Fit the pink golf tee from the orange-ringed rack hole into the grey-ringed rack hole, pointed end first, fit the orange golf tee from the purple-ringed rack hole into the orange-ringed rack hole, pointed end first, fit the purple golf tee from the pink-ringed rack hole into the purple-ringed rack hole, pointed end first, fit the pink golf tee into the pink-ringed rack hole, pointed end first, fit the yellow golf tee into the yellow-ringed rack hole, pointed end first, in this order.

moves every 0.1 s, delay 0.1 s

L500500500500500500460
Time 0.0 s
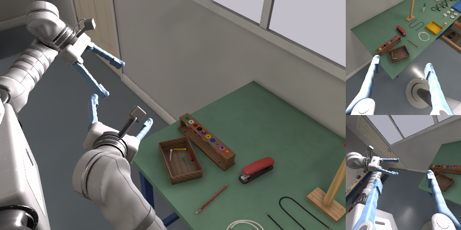C543 R470637400498529596589544488124e508686305 L456658458568573490477508403124e387663524

L505502500500500500460
L512506501500500500460
L525513502500499501460
L538520503499499501460
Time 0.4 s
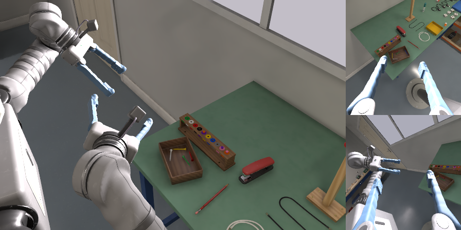C543 R470637400498529596589544488124e508686305 L459659458567573490477508403084e388663524

L549525503499499501460
L554528503499499501460
L555530503500498501460
L554532503500498501460
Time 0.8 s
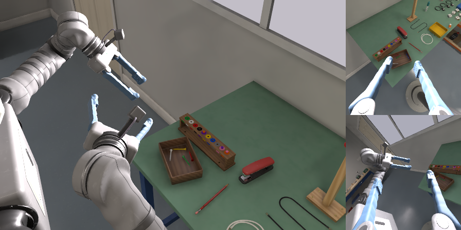C543 R470637400499529596589544488124e508685305 L476668459566575490478506403047e395668522

L553534502499498501474e527523488
L553536501499498501500e527525487
L552538500499497501500
L551538500499497501500
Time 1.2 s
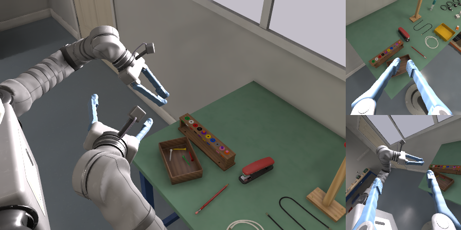C543 R470637400499529596589544488124e508685305 L496681460564576491480504402018e406676518

L550539500499497501500
L550539500499497501500
L550540499499497502500e525515482
L550540499499497502500e524511482
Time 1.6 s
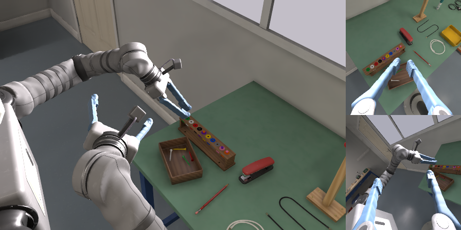C543 R470637400499529596589544488124e508685305 L514695460562578492484502401018e415683512

L549540500499497501500
L548540500499497501500e523509481
L543541500e520508482
L537542500500498500500
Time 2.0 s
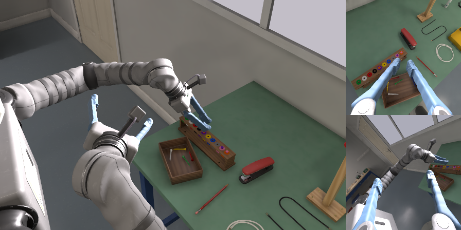C543 R470637400499529596589544488124e508685305 L532710460560580492487500401018e424687505

L529544500500499500500
L523544500500499500500
L517540501
L512532500
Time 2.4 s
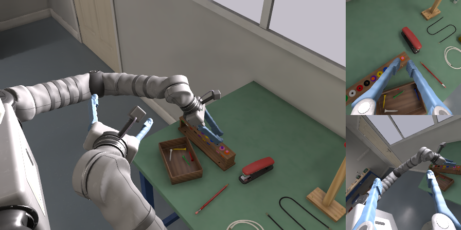C543 R470637400499529596589544488124e508685305 L542726460559581493488500401018e430692499

L507520501
L503510500
L501503500
hold
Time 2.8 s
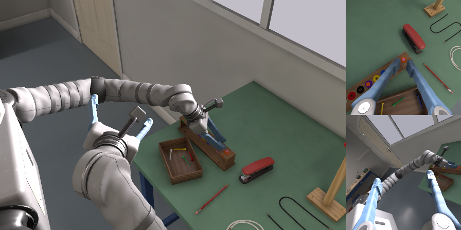C543 R470637400498529596589544488124e508686305 L545733460559580493488500401018e430696496

hold
L501500500
L504502499
L508504498
L513506497
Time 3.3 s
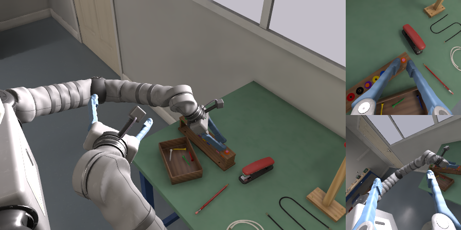C543 R470637400498529596589544488124e508686305 L545733460559580493488500401018e431697496

L517506497
L516506497e511495490
L513506497e508494494
L507509498e504498497
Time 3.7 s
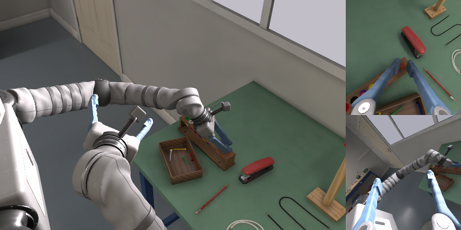C543 R470637400498529596589544488124e508685305 L550735459559580493488500401018e435696492

L503512499
L501512500
L500509500
L500505500
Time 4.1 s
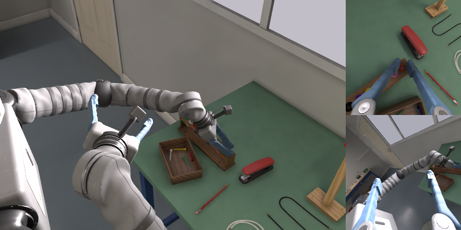C543 R470637400498529596589544488124e508685305 L552739458559580493488500401018e436696491

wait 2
L500503500500500500491
L500503500500500500491
L500503500500500500491
hold
L500503501500500500486
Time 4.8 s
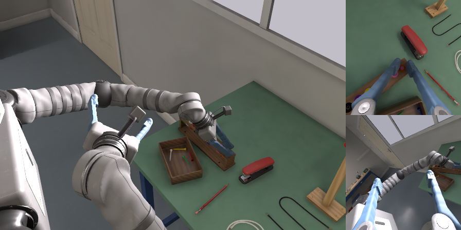C543 R470637400498529596589544488124e508686305 L552740458560580493488500401018e435697491

hold
hold
hold
hold
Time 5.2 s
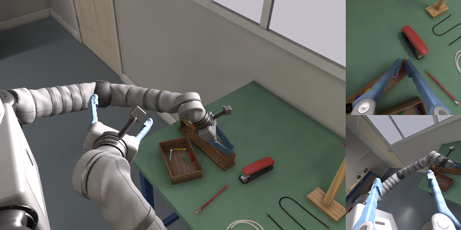C543 R470637400498529596589544488124e508686305 L553740458560580493488500401009e435697491

hold
L500501500
L500499500
L500498500
L500497500
L500495500
L500493500
L500489500
L500484500
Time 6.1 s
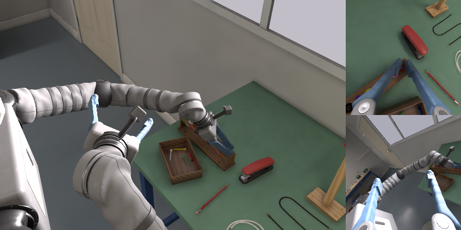C543 R470637400498529596589544488124e508686305 L553740458559580493488500401009e435697491

L499481501
L499479501
L500472501
L499471501
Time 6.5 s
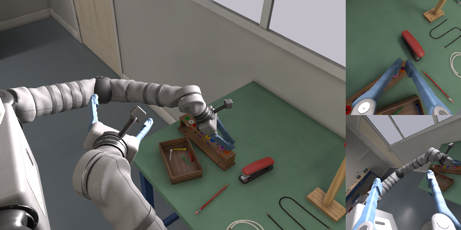C543 R470637400498529596589544488124e508686305 L553731459560580493488500401009e436693492

L496475505
L491482511
L486491518
L483499522
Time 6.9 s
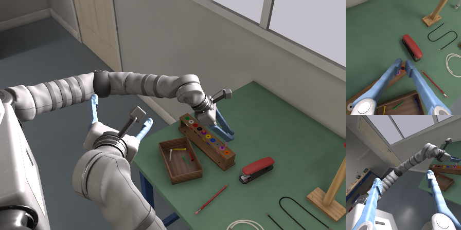C543 R470637400498529596589544488124e508686305 L551723461560580493488500401009e436688494

L483508522
L487512518
L492511510
hold
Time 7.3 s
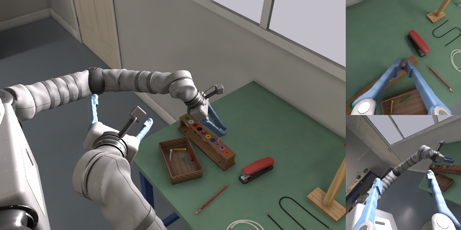C543 R470637400498529596589544488124e508686305 L545725468560580493488500401009e429689500

hold
hold
L501502500
L501504500
L501508500
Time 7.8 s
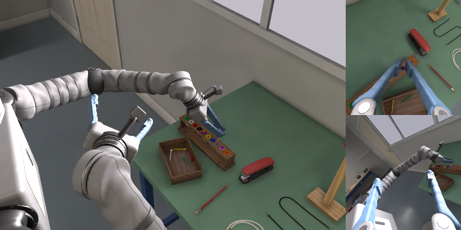C543 R470637400498529596589544488124e508686305 L545727469560580493488500401009e428690501

L500511500
L500517500
L500521501
L500523501
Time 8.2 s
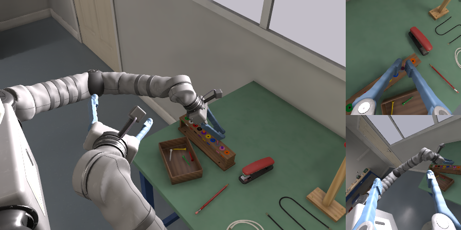C543 R470637400498529596589544488124e508686305 L545731469560580493488500401009e428692500

L500522500
L499517500
L500511499500500500510
L500505500500499500509
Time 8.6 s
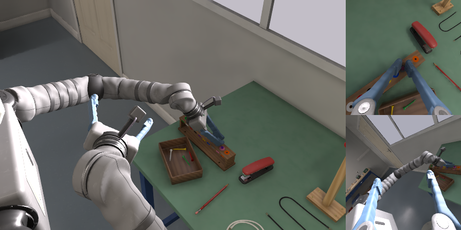C543 R470637400498529596589544488124e508686305 L545738469560580493488500401009e427696499

hold
hold
hold
hold
hold
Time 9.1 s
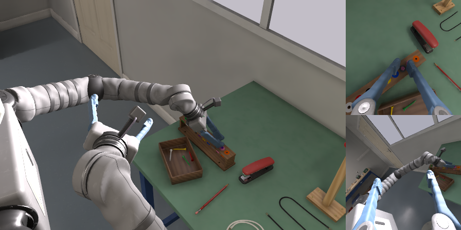C543 R470637400498529596589544488124e508686305 L545739469560580494489500401018e427697499

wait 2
L500494500
L499489501
L494486508
L487488516500500501500
L479492527
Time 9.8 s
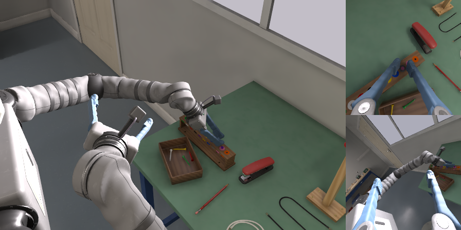C543 R470637400498529596589544488124e508686305 L545737469560580494489500401018e427695500

L474497532500501501500
L475503532
L480508525
L488512514
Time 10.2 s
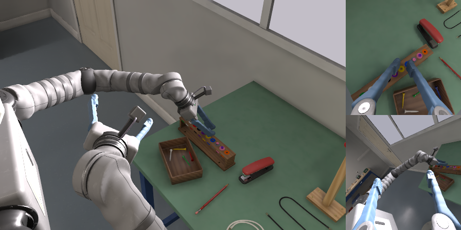C543 R470637400498529596589544488124e508686305 L537735479559580494489500401018e418694507

L494514506499500501500
L499511502
L501508501
hold
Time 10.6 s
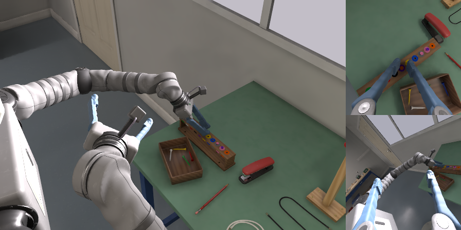C543 R470637400498529596589544488124e508686305 L533739484558581493489500401018e414696509

L500502500
L500502500501500500482
hold
hold
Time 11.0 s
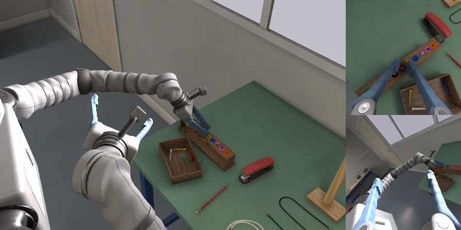C543 R470637400498529596589544488124e508686305 L533740484559581493489500401018e414696509

hold
hold
hold
hold
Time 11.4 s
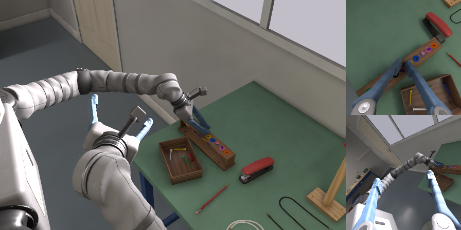C543 R470637400498529596589544488124e508686305 L533740484559581494489501401009e414696509

hold
L499500499
L500499500
L500498500
L500497500
L500495500
L500493500
L500489500
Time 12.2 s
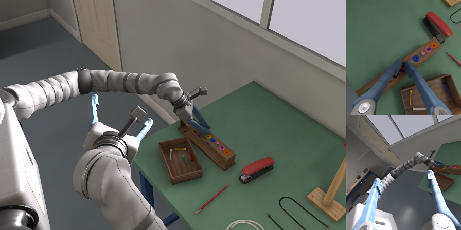C543 R470637400498529596589544488124e508686305 L533740484558581494489500401009e414696509

L500484500
L499480500
L499478501
L499472500e504489502
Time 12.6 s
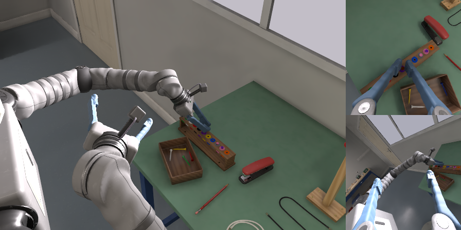C543 R470637400498529596589544488124e508686305 L533735484559581494489501401009e415694509

L500471499
L504477494
L509484488
L516491479
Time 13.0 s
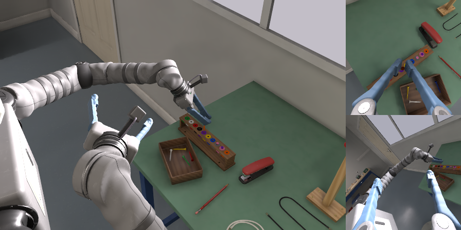C543 R470637400498529596589544488124e508686305 L533725484559581494489500401009e416689510

L522495472
L528498464
L530500461
L529503461500500500500
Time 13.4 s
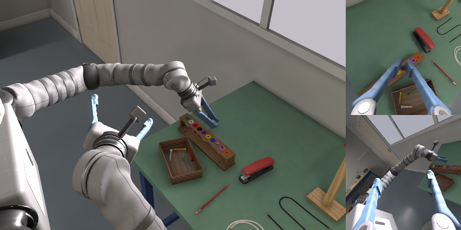C543 R470637400498529596589544488124e508685305 L541722475558581493489500401009e425687504

L527504464
L521508471
L515511480
L508509490
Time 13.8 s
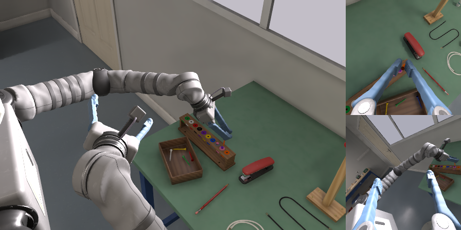C543 R470637400498529596589544488124e508685305 L550724463558581493488500401009e436687494

hold
L501501499
hold
hold
L500502499
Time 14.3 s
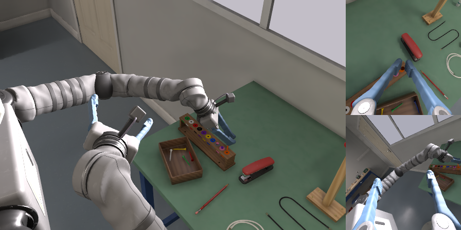C543 R470637400498529596589544488124e508686305 L553726459558581493489500401009e438688492

L500504499
L500508499
L501511500
L500516500
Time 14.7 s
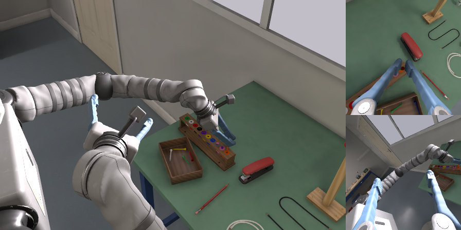C543 R470637400498529596589544488124e508686305 L553728458558581493489500401009e438689492

L500521500
L500523500
L500522500
L500516500
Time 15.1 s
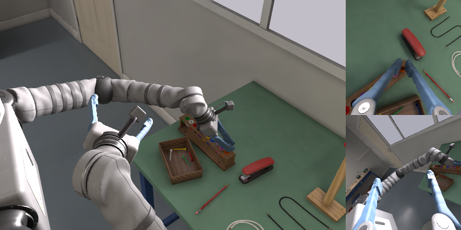C543 R470637400498529596589544488124e508686305 L553735458558581493489500401009e437693491

L499511500500500500510
L500505500500500500509
hold
hold
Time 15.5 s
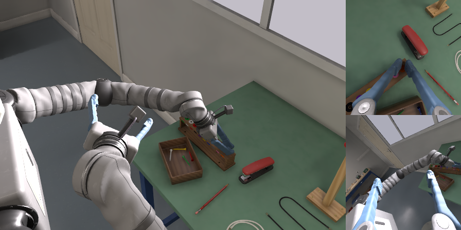C543 R470637400498529596589544488124e508686305 L553739459558581493489500401009e436695491

hold
hold
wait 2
L500495500
L499490500
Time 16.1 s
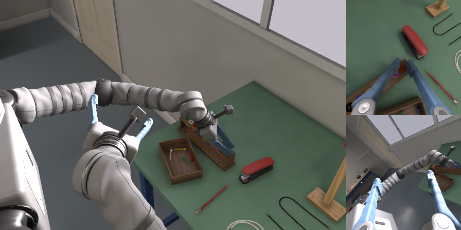C543 R470637400498529596589544488124e508686305 L553739458558581493489500401018e436695491

L498487502
L496488505
L493492509
L491497511
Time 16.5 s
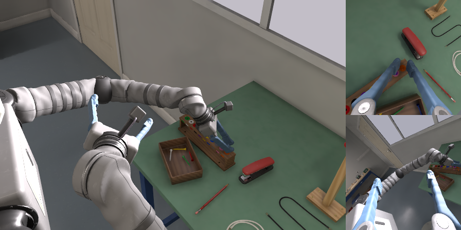C543 R470637400498529596589544488124e508686305 L552735459558581493489500401018e436693492

L491503510
L493509508
L496512505
L498513502
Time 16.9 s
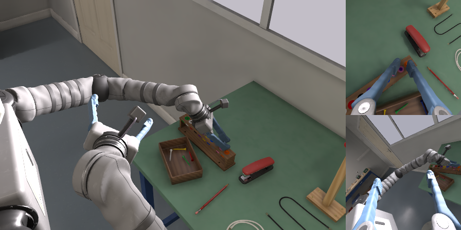C543 R470637400498529596589544488124e508686305 L549736463558581493489500401018e433693495

L500511500
L500508500
hold
L500502500
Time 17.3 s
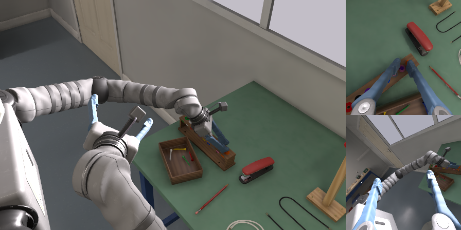C543 R470637400498529596589544488124e508686305 L549740463558581493489500401018e432696495

L500502500500500500491
L500502500500500500491
L500502500500500500491
hold
L500502500500500500486
hold
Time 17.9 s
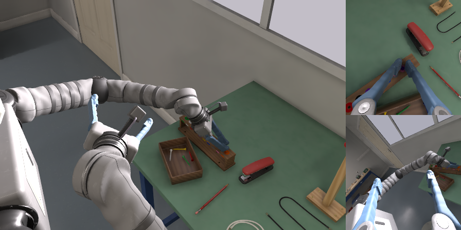C543 R470637400498529596589544488124e508686305 L549740464559581494489500401010e432696495

hold
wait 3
L500500499
L500499500
L500498500
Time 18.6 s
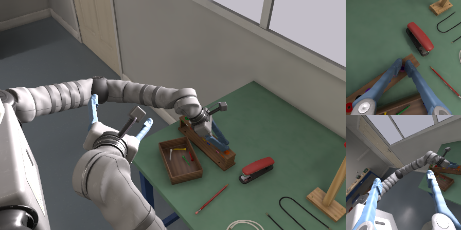C543 R470637400498529596589544488124e508686305 L549740464559581494489500401009e432696495

L500497500
L500495500
L500493500
L500489500
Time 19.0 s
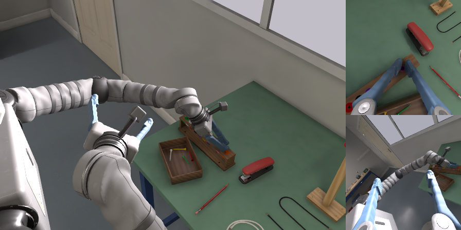C543 R470637400498529596589544488124e508686305 L549739464558581493489500401009e432696495

L499489500
L500484500e502494500
L500477500
L500472500
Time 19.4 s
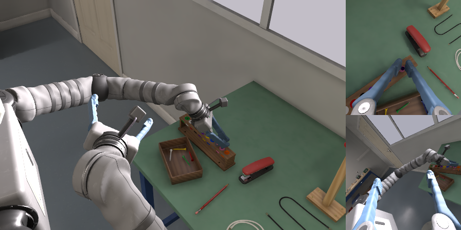C543 R470637400498529596589544488124e508686305 L549734464559581493489500401009e432693496

L499471502
L495476507
L490483514
L482490524
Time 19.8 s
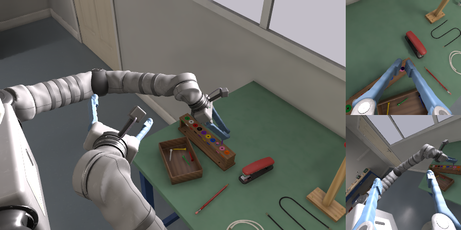C543 R470637400498529596589544488124e508686305 L548724465558581494489500401009e433688497

L476495532
L471500537
L471504537
L476509531
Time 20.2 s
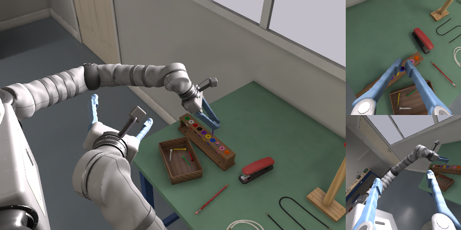C543 R470637400498529596589544488124e508686305 L539723477559581494489500401009e424688505

L483513523
L491510513
L496505506
hold
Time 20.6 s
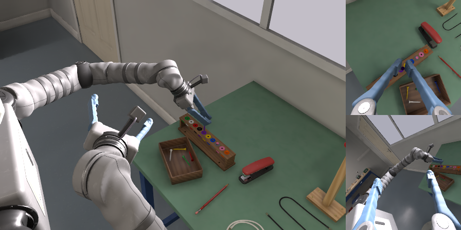C543 R470637400498529596589544488124e508686305 L533726484559581493489500401009e416689510

hold
L500502500
L500504500
L500508500
L500511500
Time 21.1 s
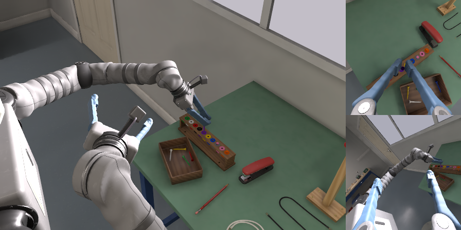C543 R470637400498529596589544488124e508686305 L533727484558581493489500401009e415690510

L500516500
L500521500
L500523500
L500522500
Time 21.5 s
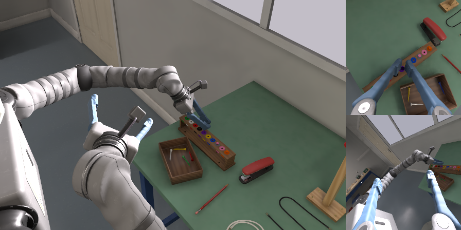C543 R470637400498529596589544488124e508686305 L533733484558581493489500401009e415692510

L500517500
L500511500500500500510
L500505500500500500509
hold
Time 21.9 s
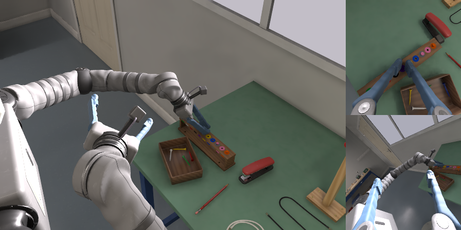C543 R470637400498529596589544488124e508686305 L533739484558581493489500401009e414696509

hold
hold
hold
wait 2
L500494500
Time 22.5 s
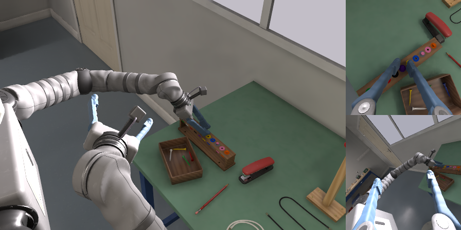C543 R470637400498529596589544488124e508686305 L533739484558581493489500401018e414696509

L501489499
L506486492
L512488483
L521493473
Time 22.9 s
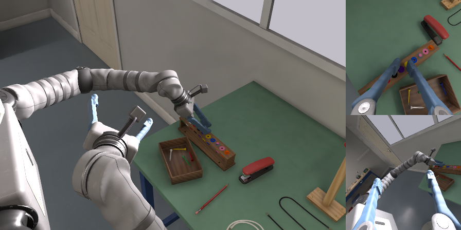C543 R470637400498529596589544488124e508686305 L534736483558581493489500401018e415695509

L526498466
L525503467
L520507474500500499500
L511511485
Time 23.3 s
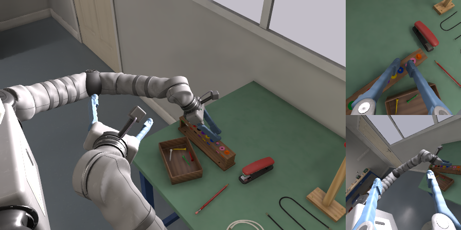C543 R470637400498529596589544488124e508685305 L542735473558581493488500401018e425694502

L505513493
L501511498
L500508500
hold
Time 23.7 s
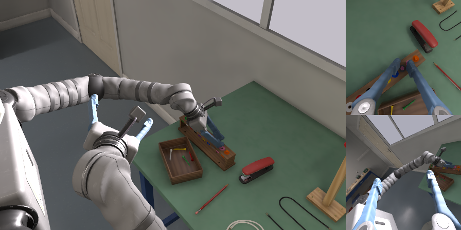C543 R470637400498529596589544488124e508685305 L545739469559581493488500401018e427696499

L500502501
hold
L500502500500500500491
L500502500500500500491
L500502500500500500491
L500502500500500500489
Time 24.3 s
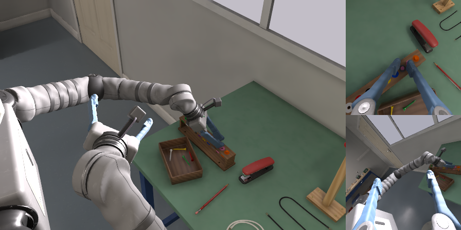C543 R470637400498529596589544488124e508686305 L545740469559580493489500401011e427696499

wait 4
L500500500
L500499500
L500497500e501502499
L500495500
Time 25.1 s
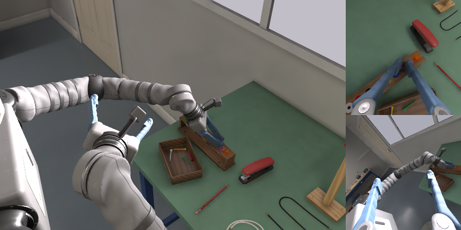C543 R470637400498529596589544488124e508686305 L545740469559580493489500401009e427696499

L500491500
L500489500
L500483500
L500476499
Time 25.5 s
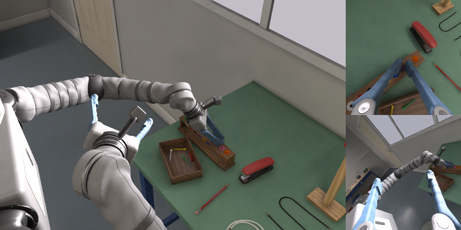C543 R470637400498529596589544488124e508686305 L545737469559580493489500401009e427696499

L500470500
L500469499
L502473498
L504481495
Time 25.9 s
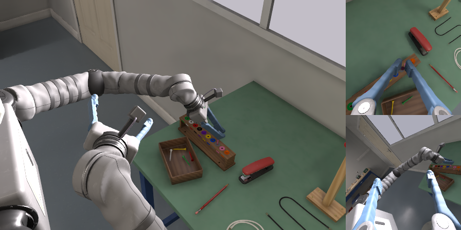C543 R470637400498529596589544488124e508686305 L545727469559580493489500401009e429691500

L507491491
L509499488
L509507489
L507512492
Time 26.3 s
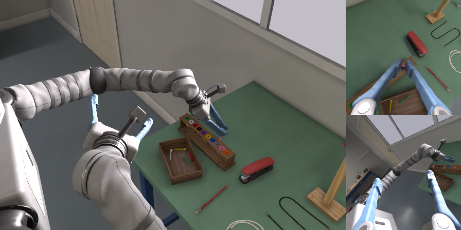C543 R470637400498529596589544488124e508685305 L546723467559580493489500401009e432688499

L504511495
hold
hold
hold
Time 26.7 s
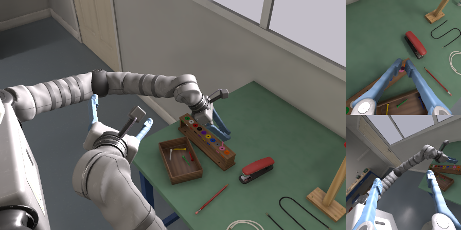C543 R470637400498529596589544488124e508685305 L549726464559580493489500401009e433689497

L500502500
L500505500
L500508500
L500511500
L500517500
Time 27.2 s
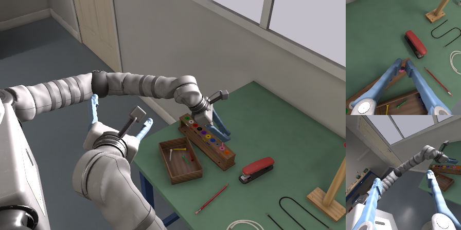C543 R470637400498529596589544488124e508686305 L549728464559580493489500401009e433690496

L500522500
L500523500
L500522500
L500516500
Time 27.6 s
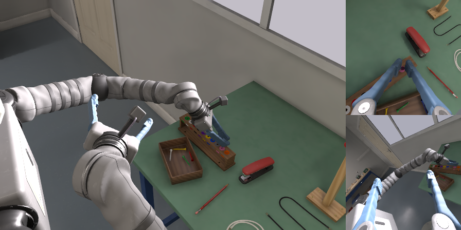C543 R470637400498529596589544488124e508686305 L549735464559580493488500401009e432694496

L500511500500500500510
L500505500500500500509
hold
L500500500
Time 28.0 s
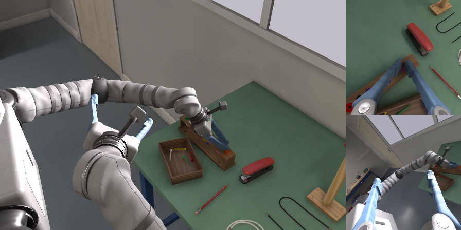C543 R470637400498529596589544488124e508686305 L549739464559580493489500401009e432696495

hold
hold
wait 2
L498492500500500501500
L493485501500500503500
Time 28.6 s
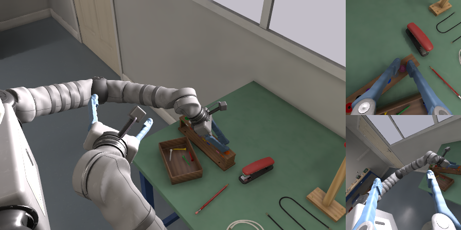C543 R470637400498529596589544488124e508686305 L549739464559580493489500401018e432696495

L479486505501499509500
L463493509502498515496
L452497512503497520500
L447499512503497523500
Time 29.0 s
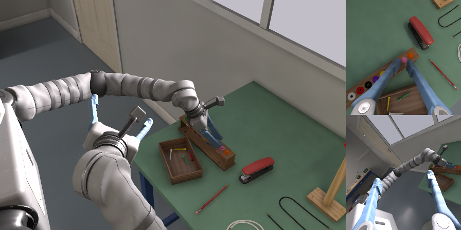C543 R470637400498529596589544488124e508686305 L540735466549587495490500400018e431691498

L445501513503497524500
L445503513503497524500
L444506513503497524500
L445509512503496524500e498484505
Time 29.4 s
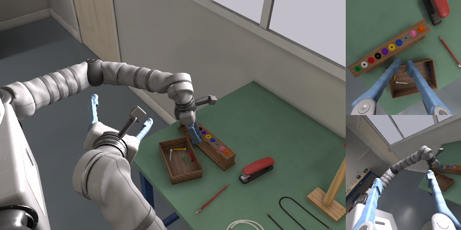C543 R470637400498529596589544488124e508686305 L520736470523597501494502400014e429681503

L446512512503496523500e498489504
L450515511503497522500
L465519508502498516500
L481521505501499509500
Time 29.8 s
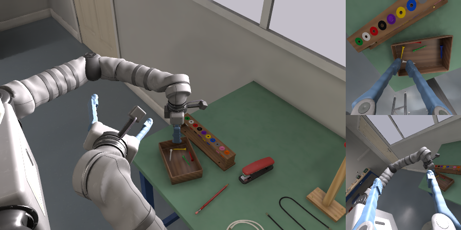C543 R470637400498529596589544488124e508686305 L502740474497600505497504400014e427677505

L492516502
L497508500
L500502500500500501500
L500500500
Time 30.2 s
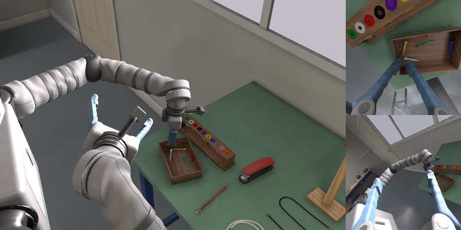C543 R470637400498529596589544488124e508686305 L498745475492600505498505400014e427678505

hold
L501500500
L505503500
L510507500
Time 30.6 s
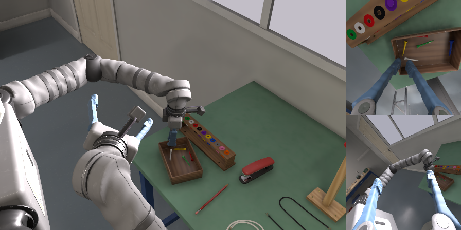C543 R470637400498529596589544488124e508686305 L499745475491599505498505400014e427678505

L517513500
L523518500501499500500
L524520501
L520522501
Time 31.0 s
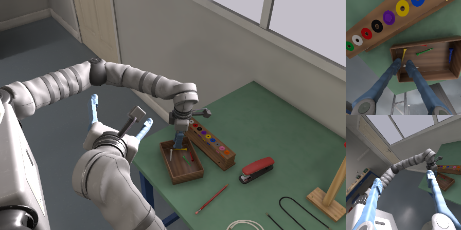C543 R470637400498529596589544488124e508685305 L505749475491599505498505400014e432680501

L512526501
L505530501
L501531501
L502502501500500500500
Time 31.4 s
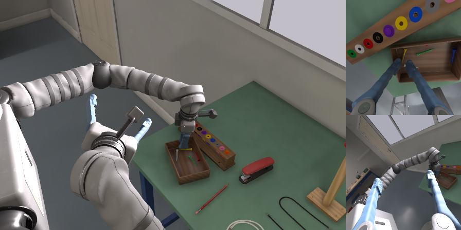C543 R469637400498529596589544488124e508685305 L509749475490599508500508400013e437679496

hold
hold
hold
hold
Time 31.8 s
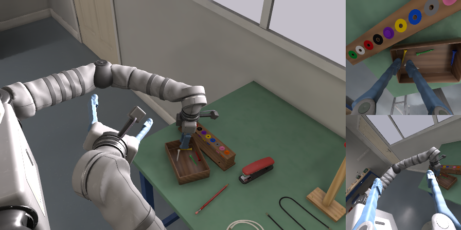C543 R470637400499529596589544488124e508686305 L510749475490599509500509400014e438678495

L499502501
L499501501
L499500500
L499498500
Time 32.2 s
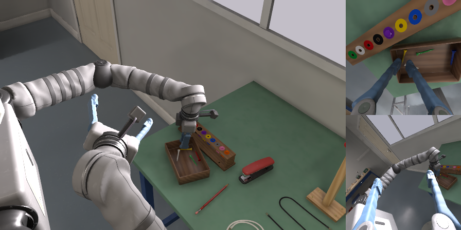C543 R470637400498529596589544488124e508686305 L510749475490599508500508400014e437678495

L500496500
L505495500499500500500
L509496499498500499500
L512500498497499499500
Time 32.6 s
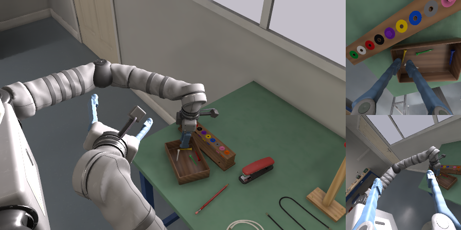C543 R470637400498529596589544488124e508686305 L510748475490599508500508400014e437678495

L511505499
L508510499
L505513500
L502515501
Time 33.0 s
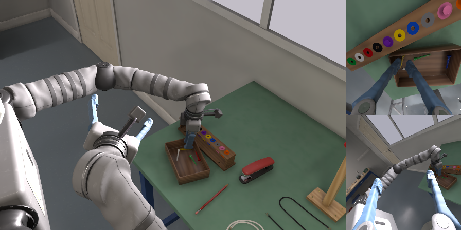C543 R470637400498529596589544488124e508685305 L514750475491599505501505400014e439679493

L501516502
L501515501
L501512500
L501509500
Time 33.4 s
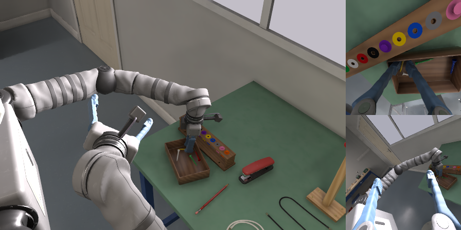C543 R470637400498529596589544488124e508685305 L515755475491599505501505400014e440682491

L500506500
hold
hold
hold
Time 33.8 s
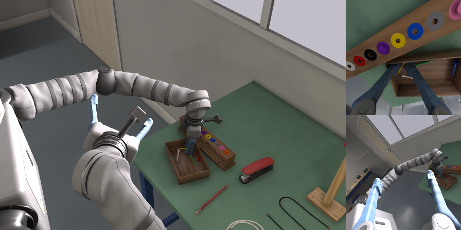C543 R470637400498529596589544488124e508686305 L515757475491600505501505400014e440683491

L500502500500500500494
hold
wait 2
L499502501
hold
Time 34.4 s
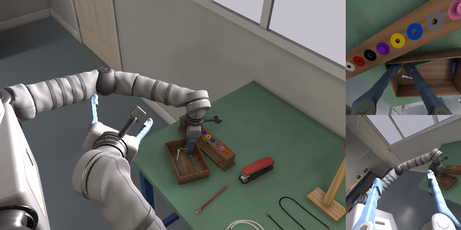C543 R470637400498529596589544488124e508686305 L515757475492600505501505400009e440683491

L499502501500500500497
hold
hold
L499493501
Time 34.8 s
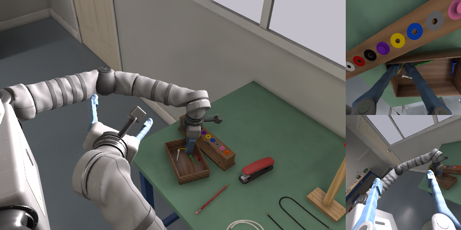C543 R470637400498529596589544488124e508686305 L515757475492600505500505400009e440683491

L498483500
L499467500499500498500
L501459500498500495500
L505463501497501489500e483492520
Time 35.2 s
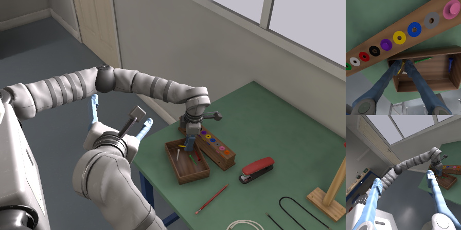C543 R470637400498529596589544488124e508686305 L515751475492600504500505400009e439680493

L508474501495502484500
L510482502494502481500
L511483503493502479500
L511483502493501478500
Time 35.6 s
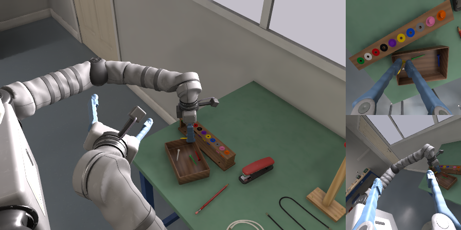C543 R470637400498529596589544488124e508686305 L517741475507600500499500400009e431679501

L511483502493501478500
L511483503493502478500
L511483503493502478500
L511484503493502478500
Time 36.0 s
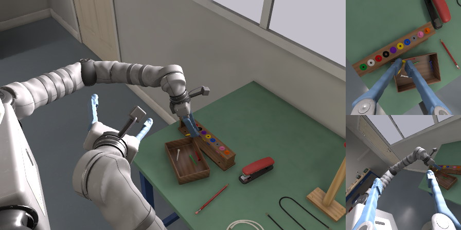C543 R470637400498529596589544488124e508686305 L521734476536593491496492400009e419686509

L511486502494502478500
L511489502494502478500
L510492501493502478500
L510495502493501478500
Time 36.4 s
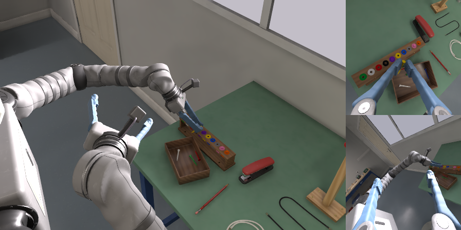C543 R470637400498529596589544488124e508686305 L525729477557581484491487401009e408695512

L510497502493501478500
L510498501493502477500
L510498502493502477500
L509498502493502477500
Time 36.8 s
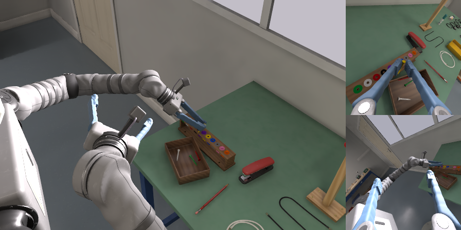C543 R470637400498529596589544488124e508686305 L529727478578558476484481403009e398706512

L509497502493502478500
L508498502494501478500
L508499503494501480500
L506507503496500484500
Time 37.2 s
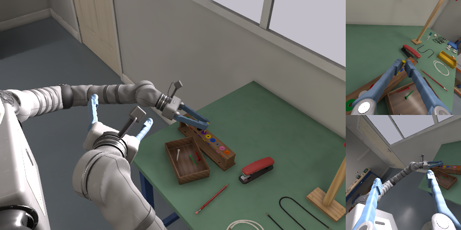C543 R470637400498529596589544488124e508686305 L532726478590532470476479405009e392716508

L504513503497500490500
L502513501
L501506500499500498500
hold
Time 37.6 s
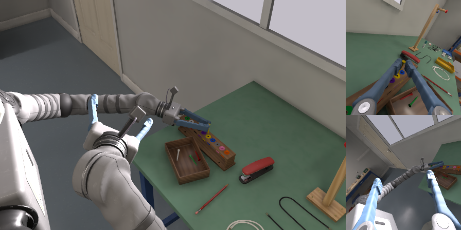C543 R470637400498529596589544488124e508686305 L534729479593518468472479406009e390723504

hold
hold
L500502498
L500503497
L500503498
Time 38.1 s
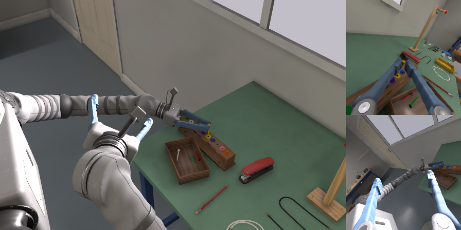C543 R470637400498529596589544488124e508686305 L534729479593517468472479406009e390723504

hold
hold
hold
L500503500
L500506500
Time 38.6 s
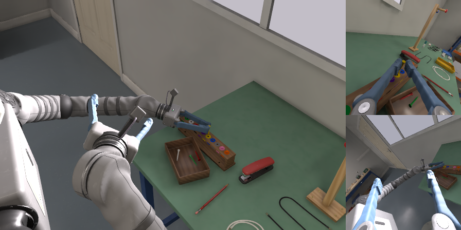C543 R470637400498529596589544488124e508686305 L534730479593517468472479406009e390723503

L500509500
L500510500
L500509500
L500507500
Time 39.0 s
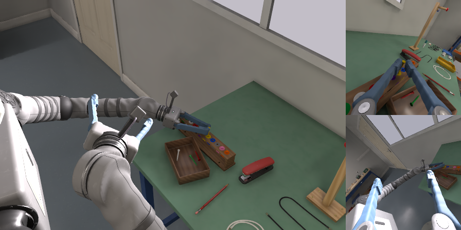C543 R470637400498529596589544488124e508686305 L534733479593517468472479406009e390725502

L500505500
L500505500
L500504500
L500504500500500500509
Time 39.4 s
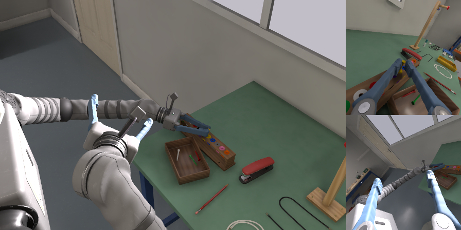C543 R470637400498529596589544488124e508686305 L534735479593517468472479406009e390726501

hold
hold
hold
hold
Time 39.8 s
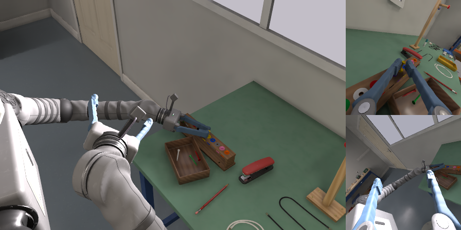C543 R470637400498529596589544488124e508686305 L534736479593517468472479406018e390726501

hold
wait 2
L500491500
L498480501500500500540
L490465504500500500540
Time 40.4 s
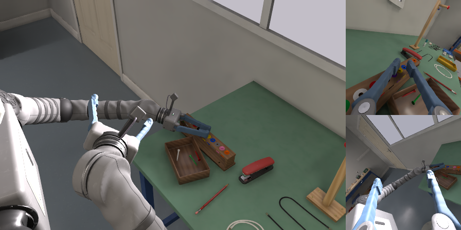C543 R470637400498529596589544488124e508686305 L534734479593517468472479406018e390726501

L480455507500500500540
L472450510500500500540
L469451510500500500521
L473460508
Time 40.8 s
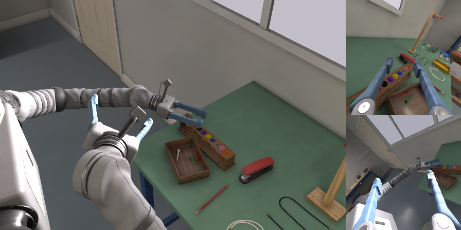C543 R470637400498529596589544488124e508686305 L527719482594517469473479406060e384718508

L480471506500501500500
L489485503
L496493501
hold
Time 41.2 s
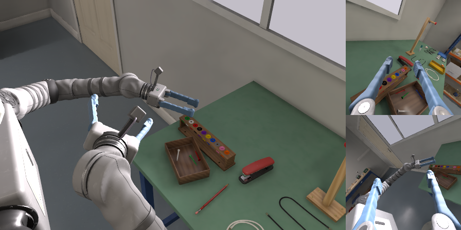C543 R470637400498529596589544488124e508686305 L520709484593517469472479406060e377712513

hold
hold
hold
hold
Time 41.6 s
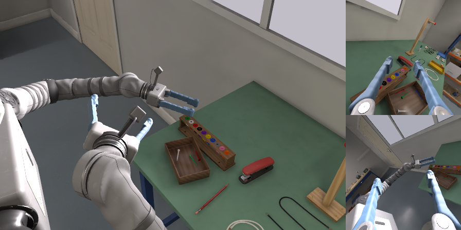C543 R470637400498529596589544488124e508686305 L520709484593517468472479406060e377712514

hold
hold
hold
hold
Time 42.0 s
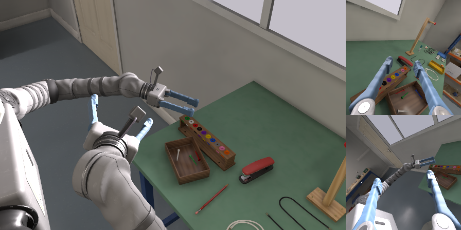C543 R470637400498529596589544488124e508685305 L520709484593517468472479406060e377712513

done
